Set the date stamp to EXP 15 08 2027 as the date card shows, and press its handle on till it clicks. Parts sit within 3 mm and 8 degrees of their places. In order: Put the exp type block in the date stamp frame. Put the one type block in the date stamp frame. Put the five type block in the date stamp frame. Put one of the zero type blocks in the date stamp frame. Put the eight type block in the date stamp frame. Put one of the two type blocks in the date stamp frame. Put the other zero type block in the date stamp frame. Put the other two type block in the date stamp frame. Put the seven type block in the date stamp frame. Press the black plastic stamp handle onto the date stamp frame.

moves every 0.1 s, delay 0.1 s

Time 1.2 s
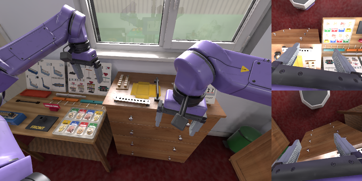C540 R529580300500600500405500530094e601534256 L447569353500600500405500530094e393548298 E518540

hold
B500500502
B500500508
B500500518
B500500527
L498500500 B500500536
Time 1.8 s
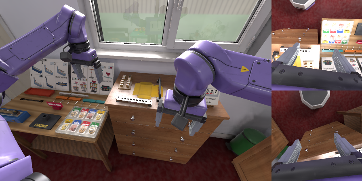C540 R529580300500600500405500530094e600534256 L447569353500600500405500530094e393548298 E518540

B500500543
R499500500 L498500499 B500500551
B500500557
B500500564
B500500569
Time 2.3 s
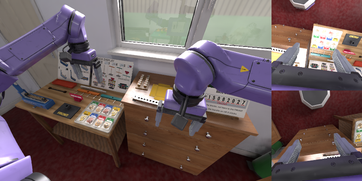C540 R529580300500600500405500530094e601534253 L447569353500600500405500530094e395548300 E518540

B500500574
R499500500 B500500578
B500500581
L499499499 B500500583
B500500584
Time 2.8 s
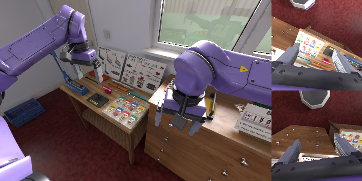C540 R529580300500600500405500530094e602534253 L447569353500600500405500530094e395548301 E518540

B500500584
B500500584
R500499499 B500500582
B500500579
B500500575
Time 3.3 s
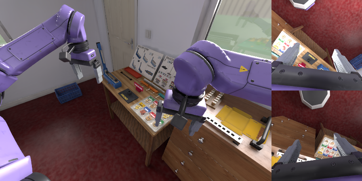C540 R529580300500600500405500530094e602534253 L447569352500600500405500530094e395548301 E518540

L501500500 B500500571
B500500565
B500500559
B500500552
B500500545
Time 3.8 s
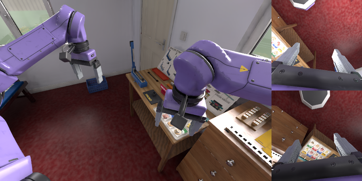C540 R529580300500600500405500530094e601534254 L447569353500600500405500530094e395548300 E518540

B500500537
L502500500 B500500529
B500500520
R502500500 B500500511
L502499500 B503500502
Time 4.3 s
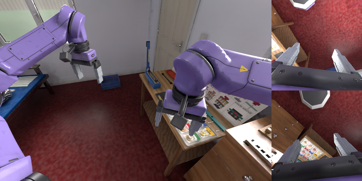C540 R529580300500600500405500530094e601534256 L447569353500600500405500530094e393548298 E518540

B511500495
L502500501 B524500488
B538499483
B549499478
R503502505 B557499476
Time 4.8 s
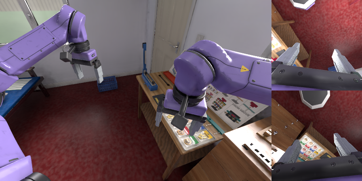C539 R530580300500600500405500530094e600534256 L447569353500600501405500530094e392548296 E518540

L502501503 B562499474
R501500499 B563498473
B560498474
B555499477
B546499482
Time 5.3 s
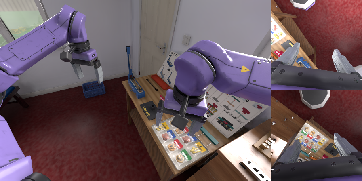C540 R530580300500600500405500530094e600534255 L447569353500600500405500530094e393548298 E518540

B534499485
B521500491
hold
hold
hold
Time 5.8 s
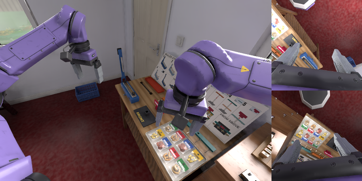C540 R530580300500600499405500530094e600534255 L447569353500600500405500530094e393548297 E518540

hold
L501501502
R501501502
hold
hold
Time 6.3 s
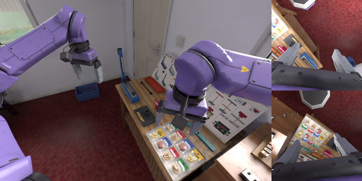C540 R530580300500600500405500530094e600534255 L447569353500600500405500530094e393548298 E518540

hold
hold
hold
hold
E491499
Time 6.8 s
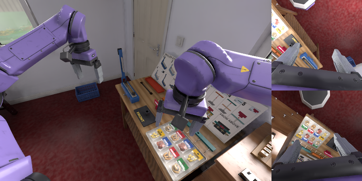C540 R529580300500600500405500530094e601534256 L447569353500600500405500530094e393548298 E518540

E471498
E441496
E410494
E381492
E358491
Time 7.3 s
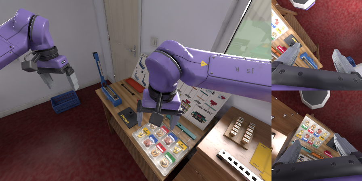C539 R510580305500600500400500505094e590534281 L417570335500600500400500505094e379549269 E503539

E343490
E338489
E341489
E353490
E373492
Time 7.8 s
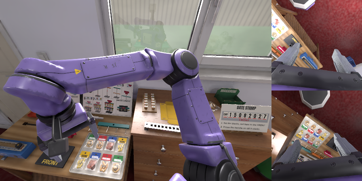C536 R451582288500600500429500430094e523535331 L365571241500600500429500430094e388550167 E456536

E401494
E434496
hold
hold
hold
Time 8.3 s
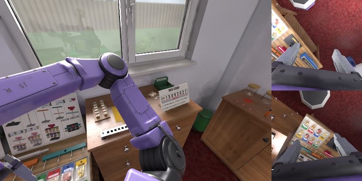C534 R430582262500600500465500406094e477536331 L373571183500600500465500406094e425550126 E431534

hold
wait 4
R497501500500501501500
R493502500499502503500
R487504501499504506500
R480506501498506509500
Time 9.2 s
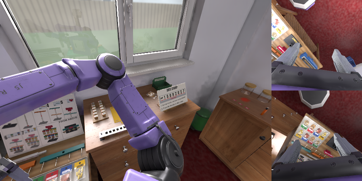C534 R428583262499600500465499406094e476536331 L373571182500600500466500406094e426550125 E430534

R473508502496508511500
R467509501495510514500
R461510501493512516500e499509507
R456509500491513519500e500509508
R451509500489514521500e499511509
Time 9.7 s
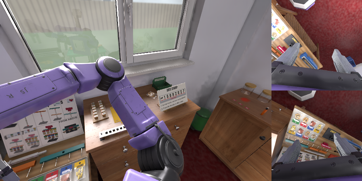C534 R417586262482598495455487412094e475539333 L373571182500600500466500406094e426550125 E430534

R448507499486515523500e499514510
R445505497483516524500e499515511
R445502495480515525500e499518512
R446499493476514525500e499519513
R450496490473512525500e500521514
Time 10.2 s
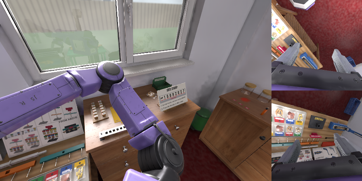C534 R396588261452586483446456428094e474544336 L373571182500600500466500406094e426550125 E430534

R455493487469510524500e501522514
R460488484466506523500e502522514
R466479484463503522500e504523515
R473467486462499523500e507522516
R479451492461495524500e511520517
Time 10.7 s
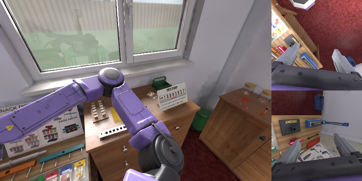C534 R379584256427555460459417461094e474552341 L373571182500600500466500406094e426550125 E430534

R488436499463490526500e515517518
R499428506466485526500e519514518
R512428511471480524500
R526438513478474520500e523514518
R537453516485471515500e524514517
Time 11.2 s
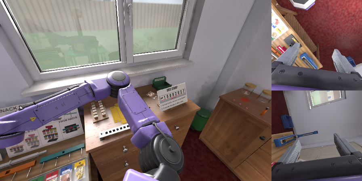C534 R377560256425505434492400501094e480557347 L373571182500600500466500406094e426550125 E430534

R545471518494469509500e525513516
R550492522502469503500e526512515
R551513527511471497500e526510513
R549532534518474491500e526510512
R545547542524478485500e526510511
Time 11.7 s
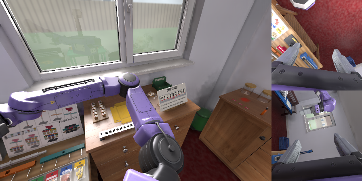C534 R396553265459499409498400502094e492563355 L373572182500600500466500406094e426550125 E430534

R541559552530484480500e523510509
R536567562534491477500e524508508
R533572573537497474500e523508507
R530572582539504473500e522508506
R529569590540509472500e521507505
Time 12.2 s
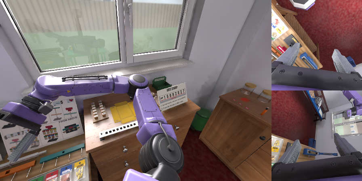C534 R409575285477541412475410465094e500566358 L373571182500600500466500406094e426550125 E430534

R528563595539514473500e520506504
R528555598538518474500e518506503
R528547599537521476500e518507503
R529538597535522478500e515505502
R530530592533523480500e515506502
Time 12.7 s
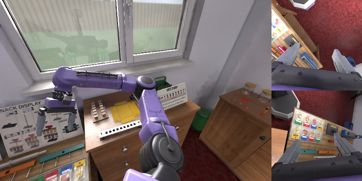C534 R419597321485584447440450438094e508569359 L373571182500600500466500406094e426550125 E430534

R529522585530522483500e514503501
R528516577528521485500e512504501
R526511567524519488500e509504501
R524506557521516490500
R520504546517513492500
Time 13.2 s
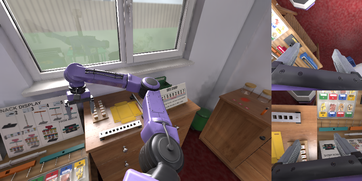C534 R430606354495599487415489448094e515572360 L373572182500600500466500406094e426550125 E430534

R516502535513510494500
R511500523509507496500
R506500513
R503500506503502499500
hold
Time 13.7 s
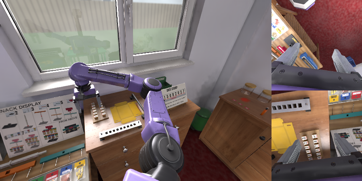C534 R435607363500600499410500456094e516572360 L373572182500600500466500406094e426551125 E430534

hold
hold
R501508506500500500463
R501518512500500500460
R502531519500500500460
R502539521500500500472
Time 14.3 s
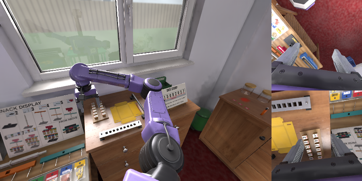C534 R435609365500600500410500456052e517573360 L373572182500600500466500406094e426551125 E430534

R502538518
R501533512
R501521506
R500511503
R500504501
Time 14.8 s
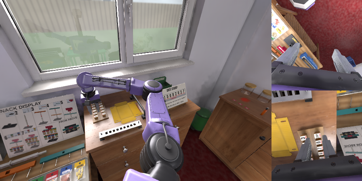C534 R435622371500600500410500456033e518575360 L373572182500600500466500406094e426550125 E430534

hold
hold
hold
R500505499
R500509499
R500514498
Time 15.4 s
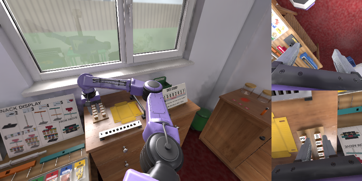C534 R435623371500600500410500456033e518575360 L373572182500600500466500406094e426551125 E430534

R499516498
R499517498
R500517499
R500516499
R500515500500500501500e502507501
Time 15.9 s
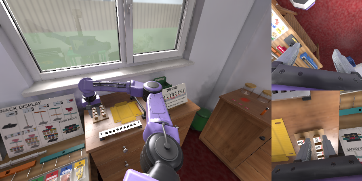C534 R435629370500600500410500456033e518577360 L373572182500600500466500406094e426551125 E430534

hold
R500506500
hold
R500501500500500500467
hold
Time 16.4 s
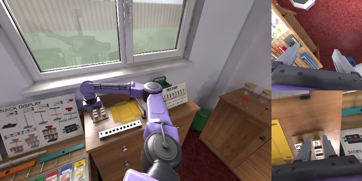C534 R435632370500600500410500456033e519578360 L373571182500600500466500406094e426550125 E430534

hold
hold
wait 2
R500497500
R500493500
R500487500
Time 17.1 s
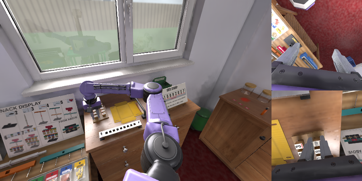C534 R435632370500600500410500456021e519578360 L373571182500600500466500406094e426550125 E430534

R500482500500499500500
R502476498500493500500
R505472494500486500500
R510473488500475500500
R516478482500466500500
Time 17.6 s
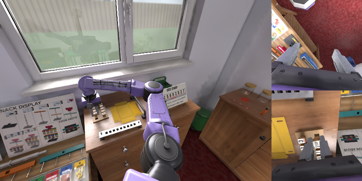C534 R436623369499600500416499445021e520576360 L373571182500600500466500406094e426550125 E430534

R520485476500458500500
R523491473500453499500
R524495472500449499500
R525498472500447499500
R526500471500447499500
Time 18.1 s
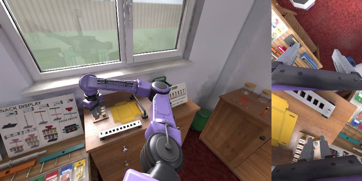C534 R444619360499600500457500410021e526577360 L373571182500600500466500406094e426550125 E430534

R526501471500449499500
R525503471500451499500
R524504471499456499500
R522507474499465500500
R520509478499477500500
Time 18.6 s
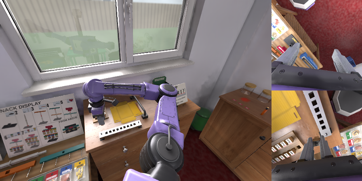C534 R454620348500600500525500403021e537579357 L373571182500600500466500406094e426550125 E430534

R514512484500487500500
R509514489
R505514494
R502512497
hold
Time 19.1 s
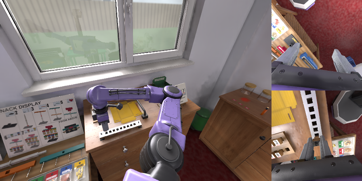C534 R458625344500600500536500407021e541580356 L373571182500600500466500406094e426550125 E430534

hold
hold
hold
R500501500
R500503501
R500505501
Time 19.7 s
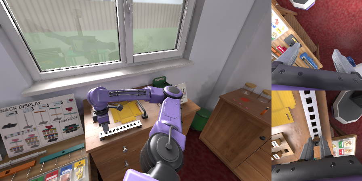C534 R458626344500600500536500407021e541581356 L373571182500600500466500406094e426550125 E430534

R500506501
R500507501
R500508501
R500508500
R500508500
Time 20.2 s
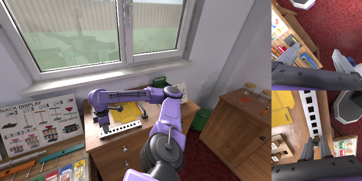C534 R458629344500600500536500407021e541581356 L373571182500600500466500406094e426550125 E430534

R500508500
R500508500
R501508500
R501508500
R500507500500500500512
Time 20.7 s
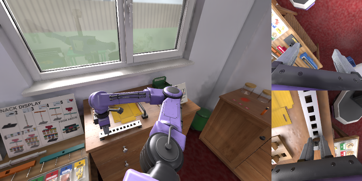C534 R458632344500600500536500407021e541581356 L373571182500600500466500406094e426550125 E430534

R500505500
R500503500
hold
hold
hold
R500493500
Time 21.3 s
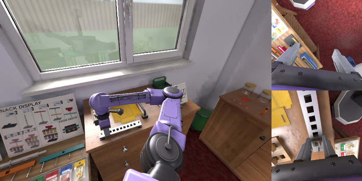C534 R458633344500600500536500407033e541581356 L373571182500600500466500406094e426550125 E430534

R499485501500501500500
R496478510500508500500
R492476520500518500500
R487480532500529500500
R483486540500537500500
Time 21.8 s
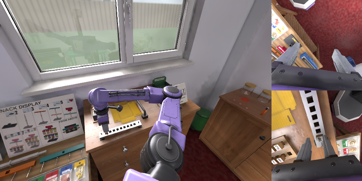C534 R456626349500600500522500402033e539580357 L373571182500600500466500406094e425550125 E430534

R481493546500542500500
R480497548500546500500
R480499549500549500500
R480500549500550500500
R480500549501550500500
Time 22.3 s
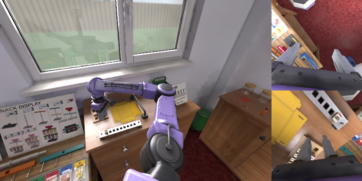C534 R449625365500600499468499405033e533579358 L373571182500600500466500406094e426550125 E430534

R480501549501549500500
R480501549501546500500e473497505
R481502548501542501500e471499504
R482503544501533501500
R485505538501524501500
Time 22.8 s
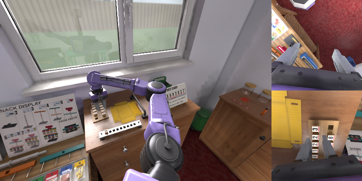C534 R441625386500600499417500445033e520577360 L373571182500600500466500406094e426550125 E430534

R488507529501514500500
R492508521
R495507512
hold
hold
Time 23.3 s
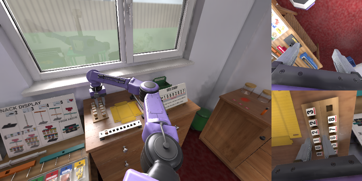C534 R437627394500600500411500455033e514576360 L373571182500600500466500406094e426550125 E430534

R500500501
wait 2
R500505500
R500510500
R500514500
R501515500
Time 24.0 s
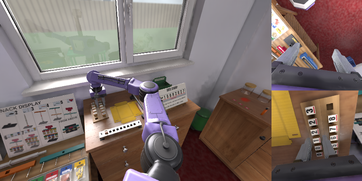C534 R437630394500600500410500455033e514577360 L373571182500600500466500406094e426550125 E430534

R500511500
hold
R500502500500500501500
R500501500500500501467
hold
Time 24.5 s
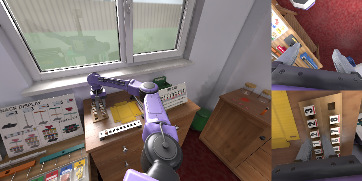C534 R437632394500600500411500455033e514577360 L373571182500600500466500406094e426550125 E430534

hold
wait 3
R500494500
R500487500
R501475498
R503467494500498500500
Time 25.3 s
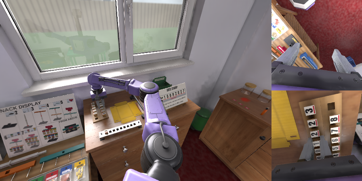C534 R437631394499600500411499455021e515577360 L373571182500600500466500406094e426550125 E430534

R509467483500488499500
R516471471500476499500
R521481461500464499500
R524489455500457499500
R526496452499451499500
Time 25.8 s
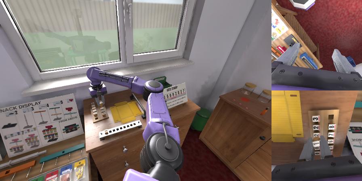C534 R442620385499600501424500434021e523576360 L373571182500600500466500406094e426550125 E430534

R526499451499448499500
R526500450499446499500
R527501450499446499500
R527501450499447499500
R527502450499449499500
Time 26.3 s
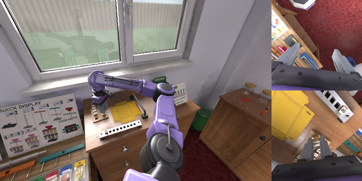C534 R452619367499600501483500401021e536579358 L373571182500600500466500406094e426550125 E430534

R526504451499456499500e526505492
R525507453499464499500e524504492
R520513461499476500500e521502492
R516519471
R510521482
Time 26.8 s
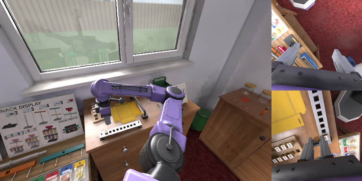C534 R460621351500600500531500405021e543581355 L373572182500600500466500406094e425550125 E430534

R505519491
R502513496500499500500
hold
hold
R500501500
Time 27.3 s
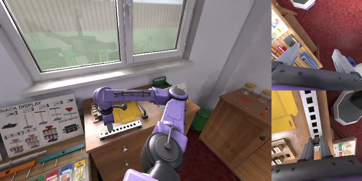C534 R463627346500600500536500407021e546581353 L373572182500600500466500406094e426550125 E430534

hold
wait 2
R500502500
R500505500
R500507499
R500508499
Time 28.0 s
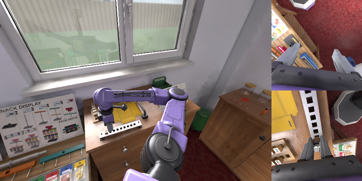C534 R463628346500600500536500407021e546581354 L373572182500600500466500406094e426550125 E430534

R500508500
R500507500
R500507500
R500507500
R500508500
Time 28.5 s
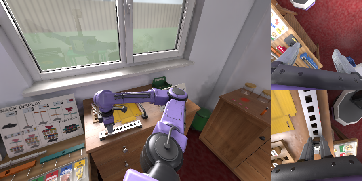C534 R463631346500600500536500407021e546582353 L373572182500600500466500406094e426550125 E430534

R500508500500500500512
hold
hold
hold
hold
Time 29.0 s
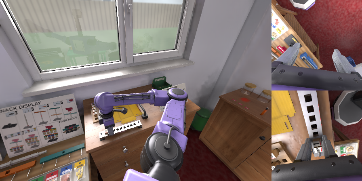C534 R463634346500600500536500407033e547582353 L373572182500600500466500406094e426550125 E430534

hold
R500491500
R498483502500502500500
R491476511500509500500
R482476522500519500500
R473481533500529500500
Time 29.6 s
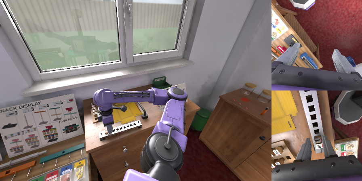C534 R461629348500600500532500405033e546581354 L373572182500600500466500406094e425550125 E430534

R467488540500537500500
R464494544500542500500
R463498545500546500500
R463500546500548500500
R463500546501549500500
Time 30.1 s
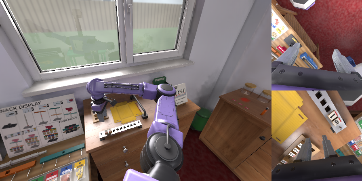C534 R449625363500600499481499402033e534579358 L373572182500600500466500406094e426550125 E430534

R463500546501549500500
R462501546501548500500
R462501546501546500500e454497502
R463501546501543501500
R466503542501534501500
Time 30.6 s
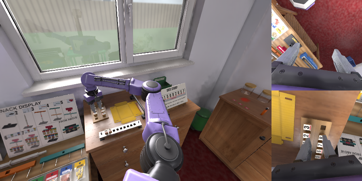C534 R433625383501600499423500436033e513576360 L373571182500600500466500406094e426550125 E430534

R470504538501525501500
R476507530
R483509522
R490507513
hold
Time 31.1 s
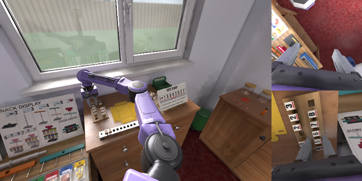C534 R424627393500600499411500455033e501575359 L373571182500600500466500406094e426550125 E430534

hold
hold
hold
R500505500
R500510500500501500500
R500514500
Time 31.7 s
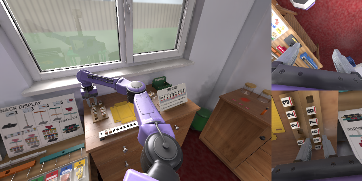C534 R423628395500600500411500455033e499576359 L373571182500600500466500406094e426550125 E430534

R500515500
R499511500
hold
hold
R500501500501500500467
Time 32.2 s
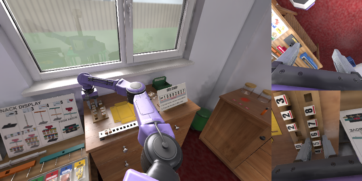C534 R423633394500600500410500456033e499576358 L373571182500600500466500406094e426550125 E430534

hold
hold
hold
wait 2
R501493500
R501485499
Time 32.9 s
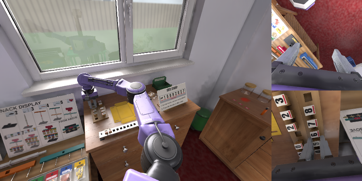C534 R423633395500600500410500456021e499576359 L373571182500600500466500406094e426550125 E430534

R504472496
R508463491499497500500
R518465481500487500500
R529473470499476500500
R537484462500465499500
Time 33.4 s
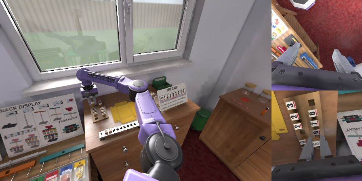C534 R425623392500600500412500452021e503573359 L373571182500600500466500406094e426550125 E430534

R542492457499457499500
R543497455499451499500
R543500455499448499500
R543500454499447499500
R543500454499447499500
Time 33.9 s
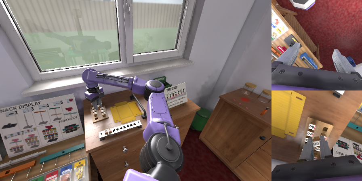C534 R440619377499600501450500413021e522575360 L373571182500600500466500406094e425550125 E430534

R544501454499448499500
R544501454499450499500
R544502454500456499500e542509486 Le500500500
R542505456500463499500
R537512461500475499500
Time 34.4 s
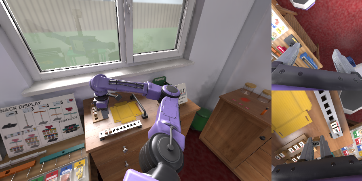C534 R457619360499600500515501401021e540580356 L373571182500600500466500406094e425550125 E430534

R529518469
R519521480
R510521490
R504515496
hold
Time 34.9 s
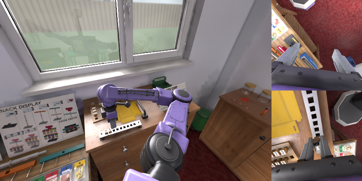C534 R467626348500600500536500407021e551582351 L373571182500600500466500406094e425550125 E430534

hold
R500501500
hold
hold
hold
R500502500
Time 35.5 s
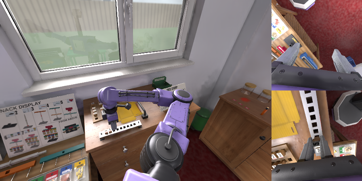C534 R468628348500600500536500407021e551583351 L373571182500600500466500406094e426550125 E430534

R500504500
R500506500
R500507500
R500508500
R500508500
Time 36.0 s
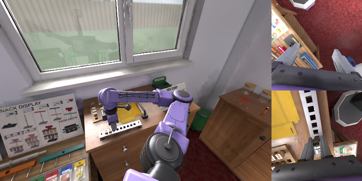C534 R468629348500600500536500407021e551583351 L373571182500600500466500406094e426550125 E430534

R500508500
R500509500
R500508500
R501507500500500500512
R500505500
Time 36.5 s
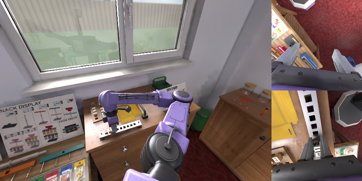C534 R468633348500600500536500407022e551583351 L373571182500600500466500406094e426550125 E430534

hold
hold
hold
hold
R500492500
R499483502500501500500
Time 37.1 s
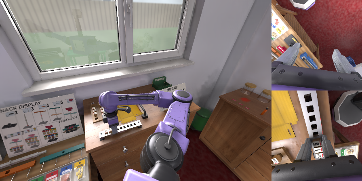C534 R468634348500600500536500407033e551583351 L373571182500600500466500406094e426550125 E430534

R493476512500508500500
R485475523499518500500
R478481535499529500500
R472488543500537500500
R470494547500543500500
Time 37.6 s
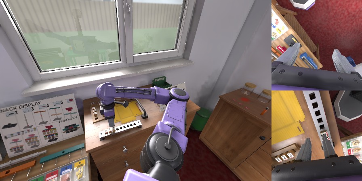C534 R462625357500600499512499401033e545581354 L373571182500600500466500406094e426550125 E430534

R469498549501546500500
R469500549501548500500
R469500549501549500500
R468501550501549500500
R468501550501548501500
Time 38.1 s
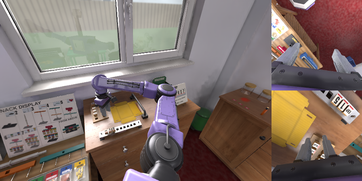C534 R451625374501600499457500410033e534579358 L373571182500600500466500406094e426550125 E430534

R468501550501546501500
R469501549501543501500
R472502546501534501500
R475504541501525500500
R480507532
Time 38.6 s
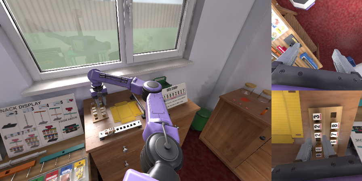C534 R438625394500600499414499449033e514575360 L373571182500600500466500406094e426550125 E430534

R486509523
R492507514502503501500
R496504508
hold
hold
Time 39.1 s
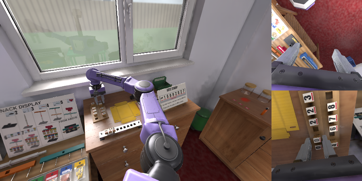C534 R434628400500600500411500455033e508575360 L373571182500600500466500406094e426550125 E430534

R500500500500500500500
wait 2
R500505500
R500510500
R500514500
R500514500
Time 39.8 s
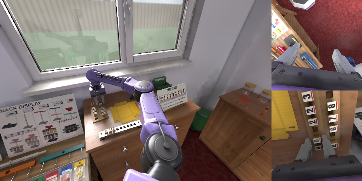C534 R434629400500600500411500455033e508575360 L373571182500600500466500406094e426550125 E430534

R500511500
hold
hold
R500500499500499500467
hold
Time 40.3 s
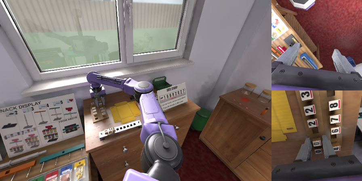C534 R434633400500600500411500455030e508576360 L373571182500600500466500406094e426550125 E430534

R500500500
R500500500500500500500
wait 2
R500493500
R500485499e501500500
R503472496
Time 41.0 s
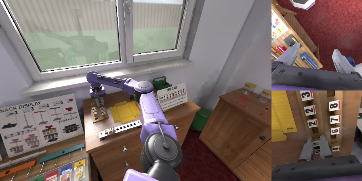C534 R434631400500600500411500455021e508576360 L373571182500600500466500406094e426550125 E430534

R507464491500498500500
R516465480500488500500
R525473468500476500500
R532484459500464499500
R536492454499457499500
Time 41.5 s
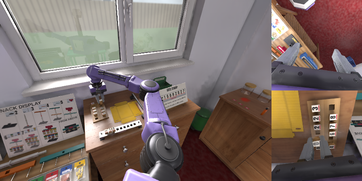C534 R440620392499600501421500438021e518575360 L373571182500600500466500406094e426550125 E430534

R537497452499452499500
R537499451499449499500
R537501450499447499500
R538501450499446499500
R538501450499448499500
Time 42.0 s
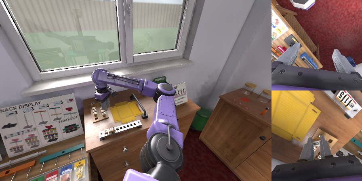C534 R453619376499600501469500405021e533578358 L373571182500600500466500406094e426550125 E430534

R538501450499450499500e539508486
R537503450499456499500
R536506451499463499500
R532512458499475499500
R525518467
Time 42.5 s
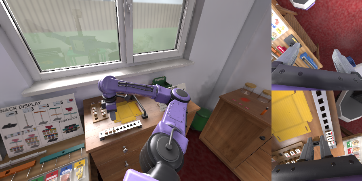C534 R468621355499600500531501405021e551583351 L373571182500600500466500406094e425550125 E430534

R516522478
R508521489
R504515495500499500500
hold
hold
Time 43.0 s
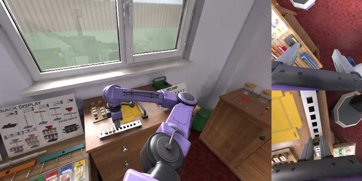C534 R473627350500600500536500407021e555585348 L373571182500600500466500406094e426550125 E430534

R500501499
hold
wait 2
R500502500
R500504500
R500506500
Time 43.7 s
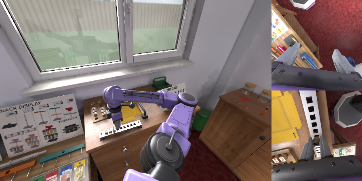C534 R473628350500600500536500407021e556585348 L373571182500600500466500406094e426550125 E430534

R500507500
R500508500
R500508500
R500508500
R500508500
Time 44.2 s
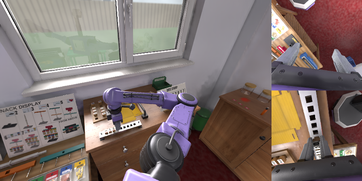C534 R472630350500600500536500407021e556585348 L373571182500600500466500406094e426550125 E430534

R500508500
R500507500500500500512
R500505500
hold
hold
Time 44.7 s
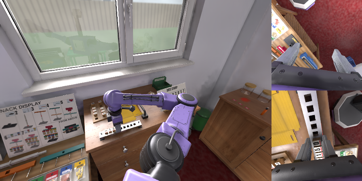C534 R472633350500600500536500407033e556585348 L373571182500600500466500406094e426550125 E430534

hold
hold
R500493500
R499486501500501500500
R493479504500509500500
R486476509500518500500
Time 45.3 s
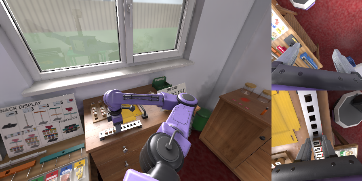C534 R472632350500600500536500407033e556585348 L373571182500600500466500406094e426550125 E430534

R476480516500528500500
R468486521500536500500
R462492525500543500500
R460496526500547500500
R459498526500549500500
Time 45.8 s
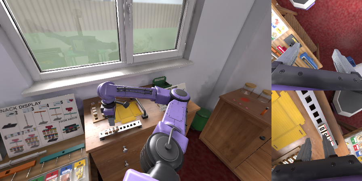C534 R462625357500600500494500400033e544581355 L373571182500600500466500406094e426550125 E430534

R459499526500550500500
R459500527500550500500
R459501527501549501500
R460502527501547501500
R461502526501542501500
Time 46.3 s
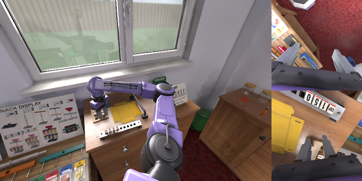C534 R446625367501600499434500425033e527578359 L373571182500600500466500406094e426550125 E430534

R465503523501533501500
R470504520501523501500
R477506515501513501500
R484508511
R491506507
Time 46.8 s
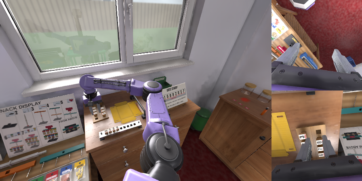C534 R435626375500600499412500453033e517576360 L373571182500600500466500406094e426550125 E430534

R496504504500501500500
hold
hold
hold
hold
R500504500
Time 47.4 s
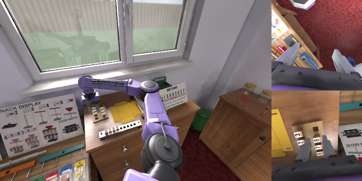C534 R432628376500600500411500455033e515576360 L373571182500600500466500406094e426550125 E430534

R500509500
R500513500
R499514500
R500511500
hold
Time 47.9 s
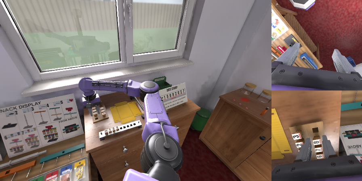C534 R432632376500600500411500455033e514576360 L373571182500600500466500406094e426550125 E430534

hold
R500501500500500500467
R500500500
hold
hold
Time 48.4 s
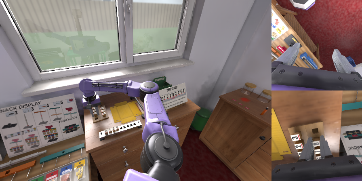C534 R432633376500600500411500455021e514577360 L373571182500600500466500406094e426550125 E430534

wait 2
R500494500
R500488500
R501477499
R505469497500498500500
R515467492500489500500
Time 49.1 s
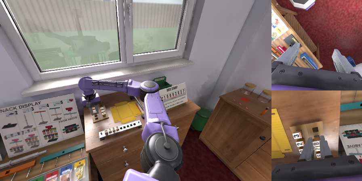C534 R432627376500600500411500455021e515575360 L373571182500600500466500406094e426550125 E430534

R526471486500477500500
R537480480500465500500
R543488477500457500500
R546495475500451499500
R547498474500447499500
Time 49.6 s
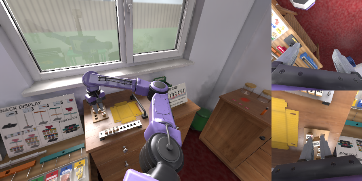C534 R443619370499600500433499426021e525576360 L373571182500600500466500406094e425550125 E430534

R547500474500445499500
R547500473499445499500
R548501474499447499500e545512483
R548502473499450499500e545512480
R547504474500456499500e545512477
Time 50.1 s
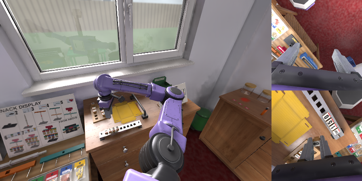C534 R462619361499600500498500400021e542581355 L373572182500600500466500406094e426551125 E430534

R544507475500464499500
R536513480500476499500
R526518485
R516520491
R508519495
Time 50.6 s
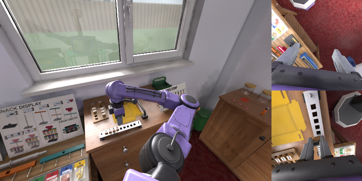C534 R476624353500600500535500406021e557587347 L373572182500600500466500406094e425551125 E430534

R503513498
hold
hold
hold
hold
hold
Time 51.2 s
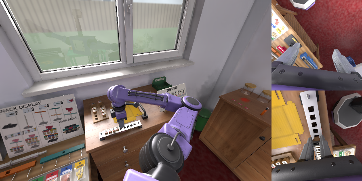C534 R477628352500600500536500407021e560588345 L373572182500600500466500406094e426551125 E430534

R500502500
R500504500
R501506500
R500507500
R500508500
R500508500
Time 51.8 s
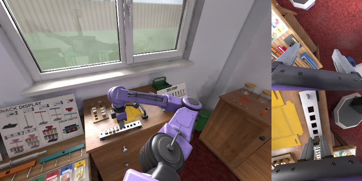C534 R477630352500600500536500407021e560589344 L373572182500600500466500406094e425551125 E430534

R500508500
R500507500
R500507500
R500507500500500500512
hold
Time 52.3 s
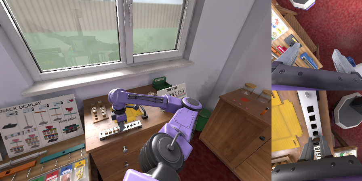C534 R477633352500600500536500407033e560589344 L373572182500600500466500406094e425551125 E430534

R500503500
hold
hold
hold
R500494500
R499488501500501500500
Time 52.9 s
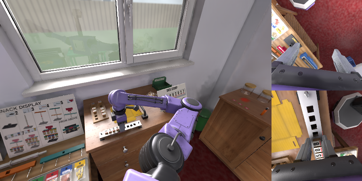C534 R477634352500600500536500407033e560589344 L373572182500600500466500406094e425551125 E430534

R495480505500508500500
R489477510500517500500
R480480518500528500500
R473485524500537500500
R468491528500543500500
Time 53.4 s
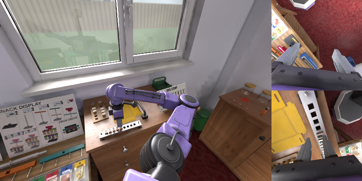C534 R473626357500600500512500401033e555585349 L373572182500600500466500406094e425551125 E430534

R465496530500547500500
R465498531500549500500
R464500531501551501500
R465500531501550501500
R465500531501549501500
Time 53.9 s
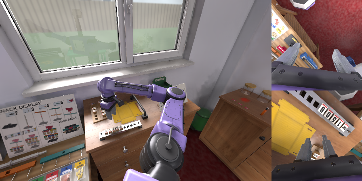C534 R459625368500600500450500414033e541580356 L373572182500600500466500406094e426551125 E430534

R466501530501547500500
R467502529501543500500
R470504526501533500500
R474505523501523501500
R481506517
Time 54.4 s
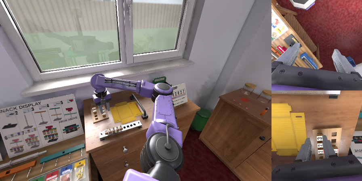C534 R447626379501600500413500451033e528578359 L373572182500600500466500406094e426551125 E430534

R487507512
R493506507
hold
hold
R499500501500500500500
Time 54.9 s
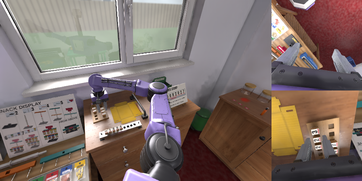C534 R443628382500600500411500455033e524577360 L373572182500600500466500406094e426551125 E430534

hold
hold
hold
R500505500
R501510500
R501514500
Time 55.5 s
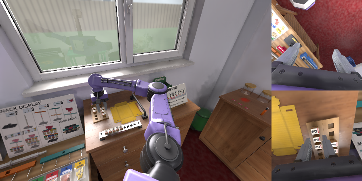C534 R443629382500600500411500455033e524577360 L373572182500600500466500406094e426551125 E430534

R501514500
R500511500
R500506500
hold
R500500499500500500467
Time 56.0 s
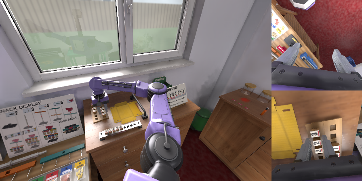C534 R443633382500600500411500455033e524578360 L373572182500600500466500406094e426551125 E430534

hold
hold
hold
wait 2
R500495500
R500489500
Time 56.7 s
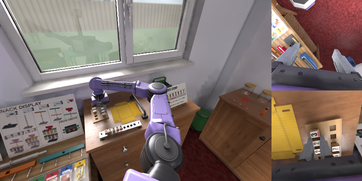C534 R443633382500600500411500455021e524578360 L373572182500600500466500406094e426551125 E430534

R501479500
R503471498500498500500
R512468492500489500500
R522470484500477500500
R531478477500465500500
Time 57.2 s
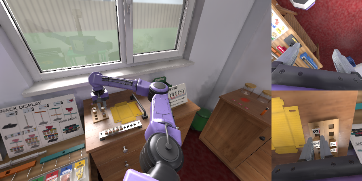C534 R445624381500600500413500450021e525577360 L373572182500600500466500406094e426551125 E430534

R537486473500457500500
R540494471500451499500
R542498470499447499500
R542500469499445499500
R542501469499445499500
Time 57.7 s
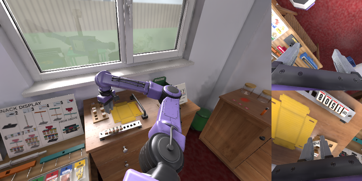C534 R461619369499600500463500407021e542581355 L373572182500600500466500406094e426551125 E430534

R542502469500446499500
R542502469500449499500e537513478
R541505470500456499500
R539507472499465499500
R531513477499477499500
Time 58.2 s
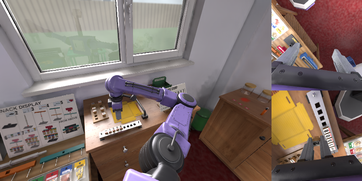C534 R475620359499600500522501402021e555586349 L373572182500600500466500406094e425550125 E430534

R522518483
R513520490
R506518495
R502512498
hold
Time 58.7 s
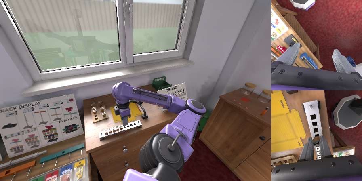C534 R482626354500600500536500407021e563590342 L373572182500600500466500406094e426550125 E430534

hold
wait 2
R500501500
R500503500
R500505500
R500506500
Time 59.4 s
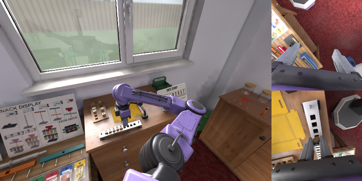C534 R482628354500600499536500407021e563591341 L373572182500600500466500406094e426550125 E430534

R500507500
R500507500501500500500
R500508500
R500507500
R500507500
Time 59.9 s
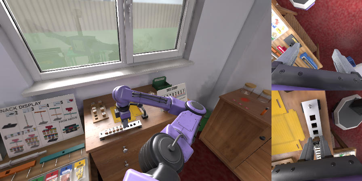C534 R482630354500600500536500407021e564592341 L373572182500600500466500406094e426550125 E430534

R500507499
R500508500500500500512
hold
hold
hold
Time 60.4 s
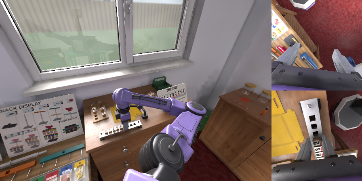C534 R482633354500600500536500407033e564592340 L373572182500600500466500406094e426550125 E430534

hold
hold
R498488501
R494478505500502500500
R482473518500512500500
R468477533500525500500
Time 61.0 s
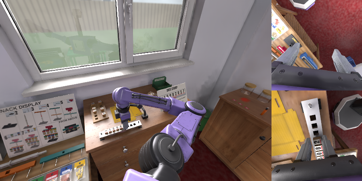C534 R482631354500600500536500407033e563591341 L373572182500600500466500406094e425550125 E430534

R457485545500537500500
R450493551500544500500
R448497553500550500500
R447499554500553501500
R447500554501554501500
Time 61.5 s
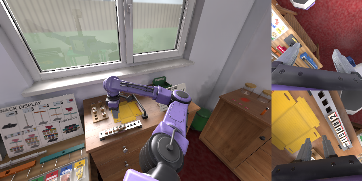C534 R465625372501600499485499401033e543581355 L373572182500600500466500406094e426550125 E430534

R447500554501554501500
R448501554502553500500
R448501554502550500500
R449501552502543501500
R453503549502534501500
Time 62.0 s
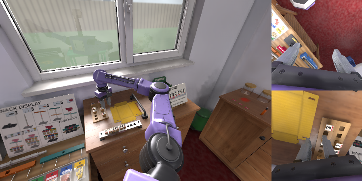C534 R444625392501600499425500434033e518575360 L373572182500600500466500406094e426550125 E430534

R461506540502522501500
R472508530
R483507519
hold
hold
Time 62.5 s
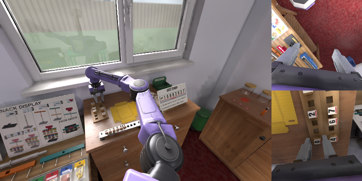C534 R432627405501600499411500454033e502573359 L373572182500600500466500406094e426550125 E430534

hold
hold
hold
R500505500
R500510500
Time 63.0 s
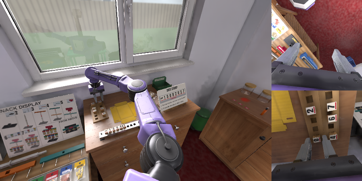C534 R431628406500600500411500455033e501573359 L373572182500600500466500406094e426550125 E430534

R501514500
R501515501
R501512501
hold
hold
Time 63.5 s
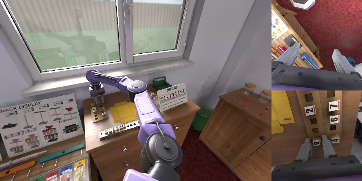C534 R431632406500600500411500455033e501575359 L373572182500600500466500406094e426550125 E430534

R500500500500500500467
hold
hold
hold
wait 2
R500491499
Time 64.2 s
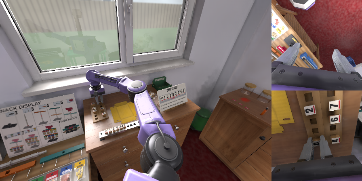C534 R431633406500600500411500455021e500575359 L373572182500600500466500406094e426550125 E430534

R501482499
R507469494e511494502
R514462487500497500500
R527466475499487500500
R538475465499476500500
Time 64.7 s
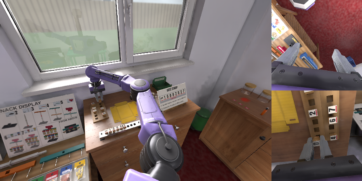C534 R434624404500600501412500453021e504573359 L373572182500600500466500406094e426550125 E430534

R546487458499465500500
R550495455499457499500
R551499453499452499500
R551500453499449499500
R552501452499448499500
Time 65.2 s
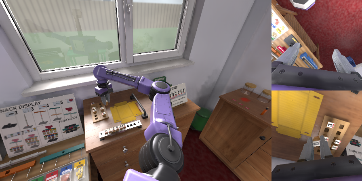C534 R453619387499600501450500413021e531577359 L373571182500600500466500406094e426550125 E430534

R552501452499448499500
R552501452499449499500
R551501452499451499500e551521474
R551502452499456499500
R550503453499462499500
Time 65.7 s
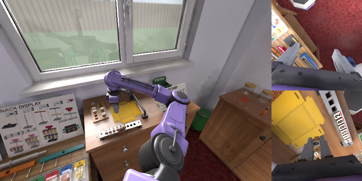C534 R471619371499600500508501400021e548585352 L373571182500600500466500406094e425550125 E430534

R546509457499474499500
R540516464
R527521475
R515523486499497499500
R506517494
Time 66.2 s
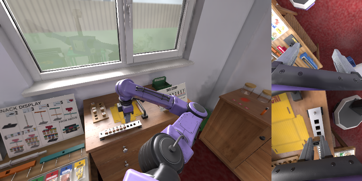C534 R487625356499600500536500407021e565594339 L373572182500600500466500406094e425550125 E430534

R502510498500499499500
hold
hold
hold
hold
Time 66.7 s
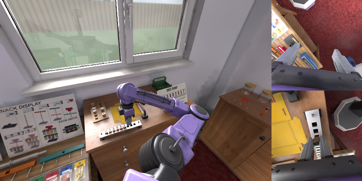C534 R487627356500600500536500407021e566595338 L373572182500600500466500406094e425550125 E430534

hold
R500502500
R500505500
R500507499
R500507499
R500507500
R500507500
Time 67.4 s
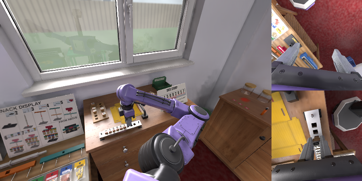C534 R487629356500600500536500407021e566595337 L373572182500600500466500406094e426550125 E430534

R500508500
R500508500
R500508500
R500507500500500500512
R500505500
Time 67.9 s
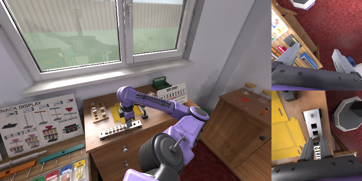C534 R487632356500600500536500407021e566597336 L373572182500600500466500406094e426550125 E430534

hold
hold
hold
hold
R500492500
R498485501500502500500
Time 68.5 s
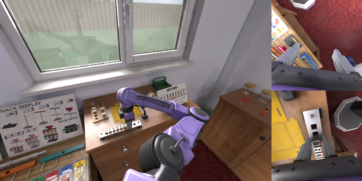C534 R487633356500600500536500407033e567597336 L373572182500600500466500406094e426550125 E430534

R490478507500509500500
R479477514500518500500
R468481522500528500500
R461488527500537500500
R457494530500543501500
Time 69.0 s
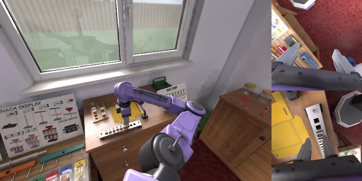C534 R481626360500600500517500402033e559589345 L373572182500600500466500406094e425550125 E430534

R455497531501546501500
R455499531501548501500
R454500531501550500500
R454500531501550500500
R454501531501549501500
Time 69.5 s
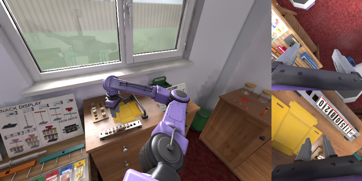C534 R466625371500600500463500407033e546583353 L373572182500600500466500406094e425550125 E430534

R455501532501546501500
R456502531501542501500
R460502529501534501500
R464504525501524501500
R472506520501514501500
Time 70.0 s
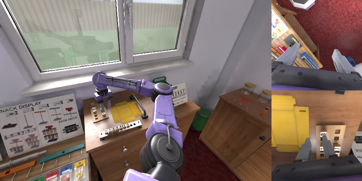C534 R448625382501600499417500444033e528577359 L373572182500600500466500406094e426550125 E430534

R480508514
R489506509
hold
hold
R500501501
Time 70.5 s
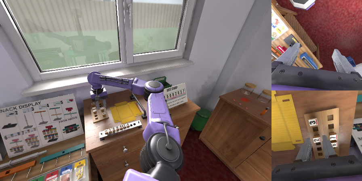C534 R440628388500600500411500455033e520576360 L373572182500600500466500406094e426550125 E430534

hold
hold
R500505500
R500510500
R500514500
R500514500
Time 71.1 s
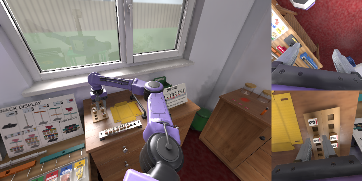C534 R440630388500600500411500455033e520576360 L373572182500600500466500406094e426550125 E430534

R500510500
hold
hold
R500501500500500500467
hold
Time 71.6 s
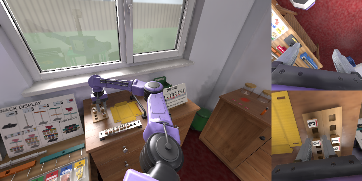C534 R440633388500600500411500455021e520576360 L373572182500600500466500406094e426550125 E430534

hold
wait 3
R500494500
R501486499
R503473498
R508464495500499500500
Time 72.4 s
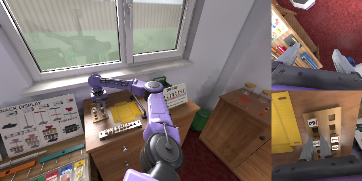C534 R441629388500600500411500455021e520576360 L373572182500600500466500406094e426550125 E430534

R520465488500489500500
R533472481500476499500
R543483475500464499500
R548492471499457499500
R551497470499452499500
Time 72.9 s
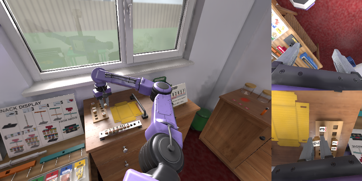C534 R452619381499600501429500430021e532578358 L373572182500600500466500406094e426550125 E430534

R551499469499448499500
R551500469499446499500
R551501469500446499500
R551502469500448499500
R551502469500450499500
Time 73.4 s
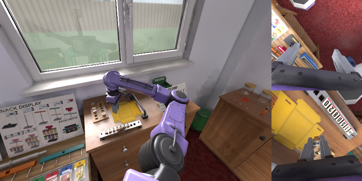C534 R472619370499600501490501401021e551587351 L373572182500600500466500406094e426550125 E430534

R551503469499456499500
R550505470499463499500
R542512474499475499500
R533518480
R521521487
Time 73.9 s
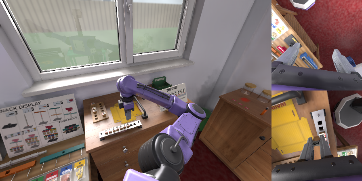C534 R488621360499600500533501406021e563594340 L373572182500600500466500406094e425550125 E430534

R511520493
R504514497
R501508499
hold
hold
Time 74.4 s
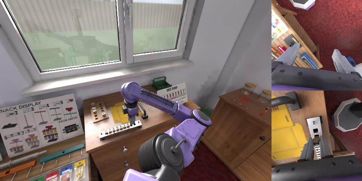C534 R492627357500600500536500407021e568600334 L373572182500600500466500406094e426550125 E430534

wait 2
R500502500
R500505500
R500507500
R500507500
R500507500
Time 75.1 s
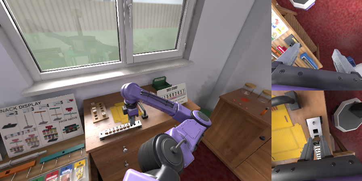C534 R492629358500600500536500407021e568601333 L373572182500600500466500406094e426550125 E430534

R500508500
R500508500
R500508500
R500507500
R500507499500500500512
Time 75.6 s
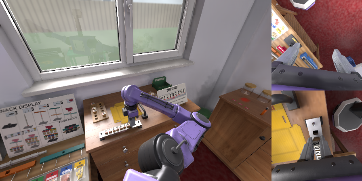C534 R492632358500600500536500407021e568603332 L373572182500600500466500406094e426550125 E430534

R500505500
hold
hold
hold
hold
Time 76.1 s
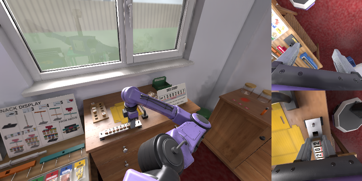C534 R492633358500600500536500407033e568603332 L373572182500600500466500406094e426550125 E430534

R500491500
R497482501501502500500
R484476506500509500500
R469476512500519500500
R455483518500529500500
R447490521500536500500
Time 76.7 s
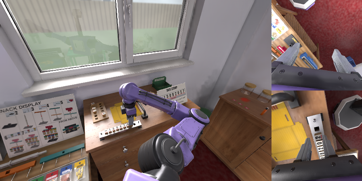C534 R487627360500600500525500403033e563595341 L373572182500600500466500406094e425550125 E430534

R443496523500542500500
R442498523500546500500
R442499523501548500500
R441500523501549500500
R441501523501549501500
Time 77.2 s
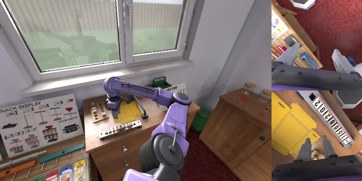C534 R465625368501600499469500405033e544583355 L373572182500600500466500406094e425550125 E430534

R441501523501548501500
R441501523501546501500
R442501524501542501500
R446501523501534501500
R451503520501525501500
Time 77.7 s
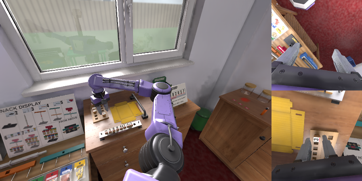C534 R442625377501600499420500440033e522575360 L373572182500600500466500406094e426550125 E430534

R461506516501515501500
R472508512
R484507508
hold
hold
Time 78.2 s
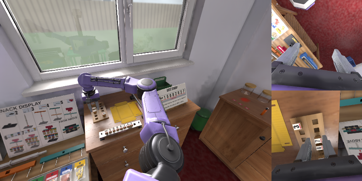C534 R430628382501600499411500455033e510572360 L373572182500600500466500406094e426550125 E430534

hold
hold
R500505500
R500510500
R500514500
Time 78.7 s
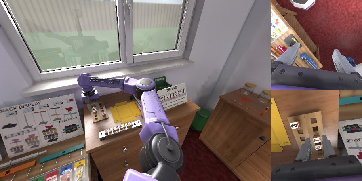C534 R429629382500600500411500455033e510572360 L373572182500600500466500406094e426550125 E430534

R500515500
hold
R500506500
R500502500500501500500
R500501500500501500467
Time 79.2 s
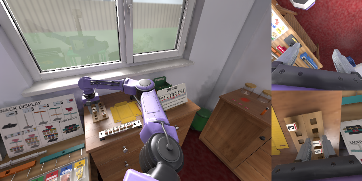C534 R429633382500600500411500455033e510573360 L373572182500600500466500406094e426550125 E430534

hold
hold
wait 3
R500492500
R501483500
R507470498500499500500
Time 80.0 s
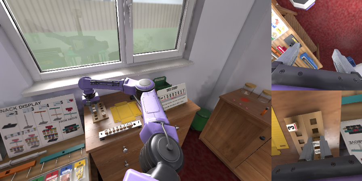C534 R429631382500600500410500456021e510573360 L373572182500600500466500406094e426550125 E430534

R516462494500497500500
R532466489500487500500
R546475484500476500500
R556486481500464499500
R561494479500457499500
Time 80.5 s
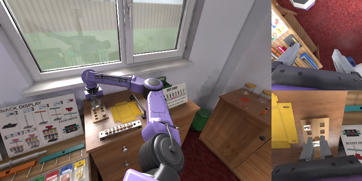C534 R439620379499600500418500443021e519572360 L373572182500600500466500406094e426550125 E430534

R563498479500452499500
R563500478499449499500
R564500478500448499500
R564501477500447499500
R564501478500449499500e553530470
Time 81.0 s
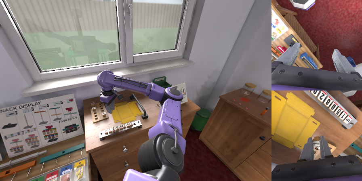C534 R463619371499600501469500405021e541583356 L373572182500600500466500406094e426550125 E430534

R564501478500451498500e550530466
R564502478500456498500e547526462
R562504478500462498500e546520458
R556510480499474499500e544513456
R547516483499485499500e537510458
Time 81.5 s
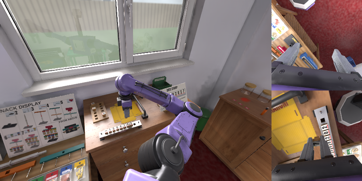C534 R487620363499600501528501404021e561594342 L373571182500600500466500406094e425550125 E430534

R532521489
R517521494
R507516498
hold
R501504500
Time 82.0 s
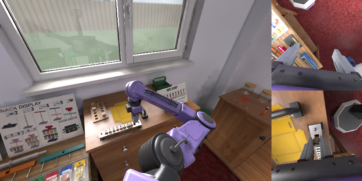C534 R497627360500600500536500407021e571599330 L373571182500600500466500406094e426550125 E430534

hold
hold
hold
hold
R500502500
R500505500
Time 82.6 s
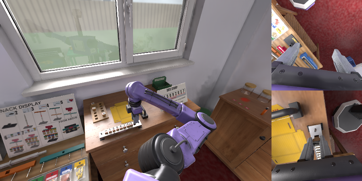C534 R497627359500600500536500407021e571600330 L373571182500600500466500406094e426550125 E430534

R500507500
R500507500
R500507500
R500507500
R500508500
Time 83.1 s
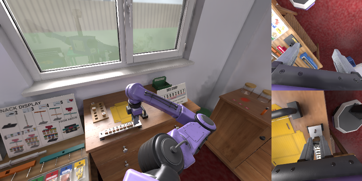C534 R497630360500600500536500407021e571601329 L373571182500600500466500406094e426550125 E430534

R500508499
R500508500
R500507500500500500512
R500505500
hold
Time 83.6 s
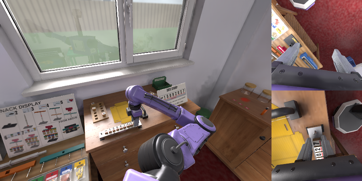C534 R497633359500600500536500407033e571603328 L373571182500600500466500406094e426550125 E430534

hold
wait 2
R500492500
R500484500500501500517
R501471502501509500500
R501464506500519500500
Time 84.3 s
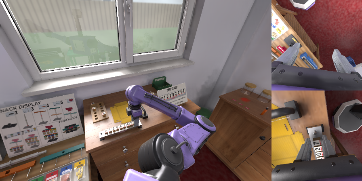C534 R497631359500600500535500407050e571600329 L373571182500600500466500406094e426550125 E430534

R502465519500531500500
R503471533500540500500
R505481544500546500500
R506489551500551500500
R506493553500553500500
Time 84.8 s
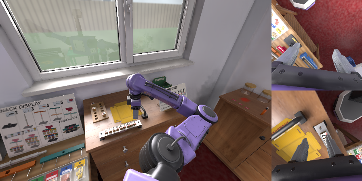C534 R498620368500600500497500400050e571590334 L373571182500600500466500406094e426550125 E430534

R506496554500554500500e486485517
R507497554501554500500
R507497553501553500500
R507498549501549500500
R506498544501544500500
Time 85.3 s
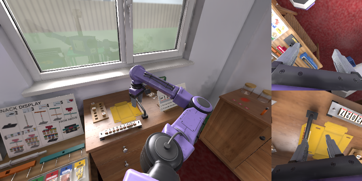C534 R501618390500600499427500431050e564583341 L373572182500600500466500406094e426550125 E430534

R504499536501531500500
R503499527501519500500
R502500516
hold
R501500503
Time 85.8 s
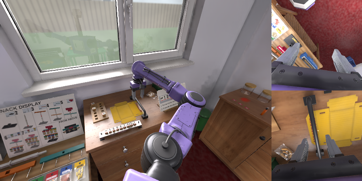C534 R502617402500600500408500460050e561581345 L373572182500600500466500406094e426550125 E430534

hold
hold
hold
R500507500
R500515500500499500500
R500523500
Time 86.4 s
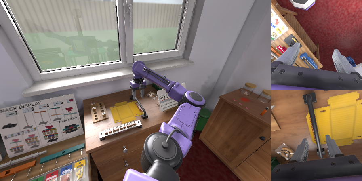C534 R502619402500600500408500460050e561581345 L373572182500600500466500406094e426550125 E430534

R500527500
R500527500
R500524499
R500517499
hold
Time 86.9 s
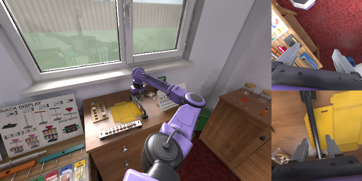C534 R502628402500600500409500460050e561582344 L373572182500600500466500406094e426550125 E430534

hold
hold
hold
R500500500500500500460
R500500500500500500460
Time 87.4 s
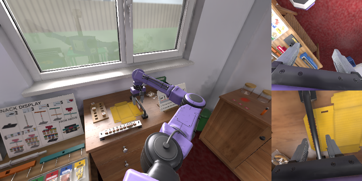C534 R502630402500600500409500459049e562583344 L373572182500600500466500406094e426550125 E430534

R500500500500500500464
hold
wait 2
R500495500
R500488500
R500478500
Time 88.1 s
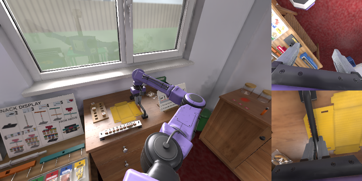C534 R502629402500600500409500459013e562583344 L373572182500600500466500406094e426550125 E430534

R500469499
R497464493500496499500e497495503
R492464484500491499500e498497502
R486473473500480500500
R482483464500470500500
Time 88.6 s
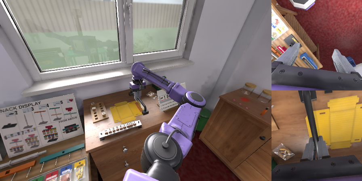C534 R500616399500600500412500452013e561581344 L373571182500600500466500406094e426550125 E430534

R479491458500459500500
R478496455499453500500
R477499454499448500500
R477500453499446500500
R477500453500446500500
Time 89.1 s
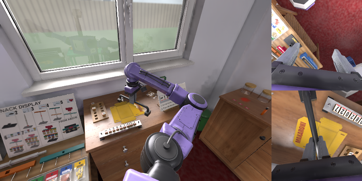C534 R493614384500600500449500414013e562582343 L373571182500600500466500406094e426550125 E430534

R477501453500446500500
R477501453500448500500
R477501453499452500500
R477502454499461499500
R478503456499470500500
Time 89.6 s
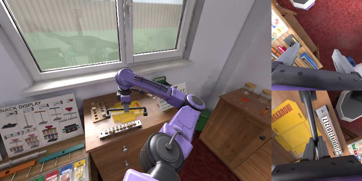C534 R484614366500600501516501401013e561585344 L373571182500600500466500406094e426550125 E430534

R481506461500482500500
R485509468
R489511478
R494512487e498505501
R497509494
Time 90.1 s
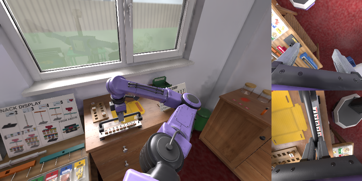C534 R477618352500600501536501407013e558585347 L373571182500600500466500406094e426550125 E430534

hold
R500502499
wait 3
R500500500
R500502500
R499504500
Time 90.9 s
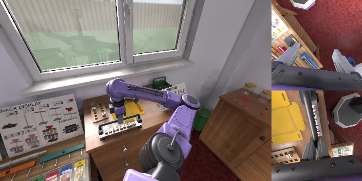C534 R477620352500600501536501407013e558586346 L373572182500600500466500406094e426550125 E430534

R499505499
R499506499
R500506500500499500500
R500506500
R500506500
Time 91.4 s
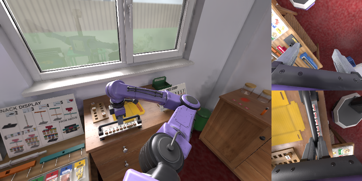C534 R477622352500600501536500407013e558587346 L373572182500600500466500406094e426550125 E430534

R500506500
R500506500
R500505500
R500504500
hold
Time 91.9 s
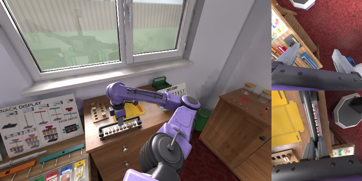C534 R477624352500600500536500407013e558587346 L373572182500600500466500406094e426550125 E430534

hold
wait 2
R500502500
R500504500
R500506500
R500508500
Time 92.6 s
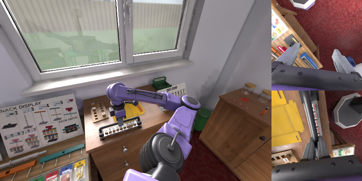C534 R477625352500600500537500407013e558588346 L373572182500600500466500406094e425550125 E430534

R500510500
R500512500
hold
hold
hold
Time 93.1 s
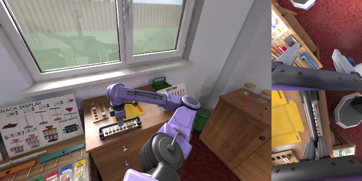C534 R476625352499600501536501407013e558588346 L373572182500600500466500406094e425551126 E430534

hold
R500506500
R500502500499500499537
R500501500
R500500500
hold
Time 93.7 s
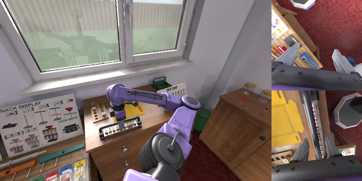C534 R477626352500600501536501407050e559588345 L373572182500600500466500406094e426550125 E430534

R501495499500500500503
R501482499
R500467500499500500534
R500449500
R500439500500500500511
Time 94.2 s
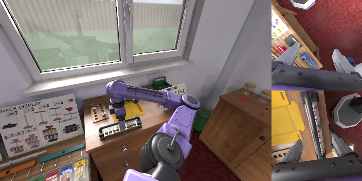C534 R477619352500600500536500407087e558587346 L373572182500600500466500406094e425550125 E430534

R500442499
R499454499
R499471500
hold
hold
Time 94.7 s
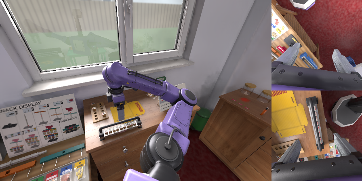C534 R477601352500600501536501407093e554580350 L373572182500600500466500406094e426550125 E430534

hold
hold
hold
hold
hold
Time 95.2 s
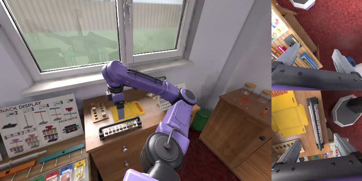C534 R477600352500600500536500407093e553580350 L373572182500600500466500406094e426550125 E430534

hold
hold
hold
hold
hold
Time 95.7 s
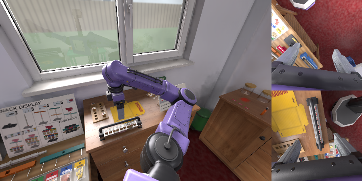C534 R477600352500600500536500407093e553580350 L373572182500600500466500406094e426550125 E430534

done
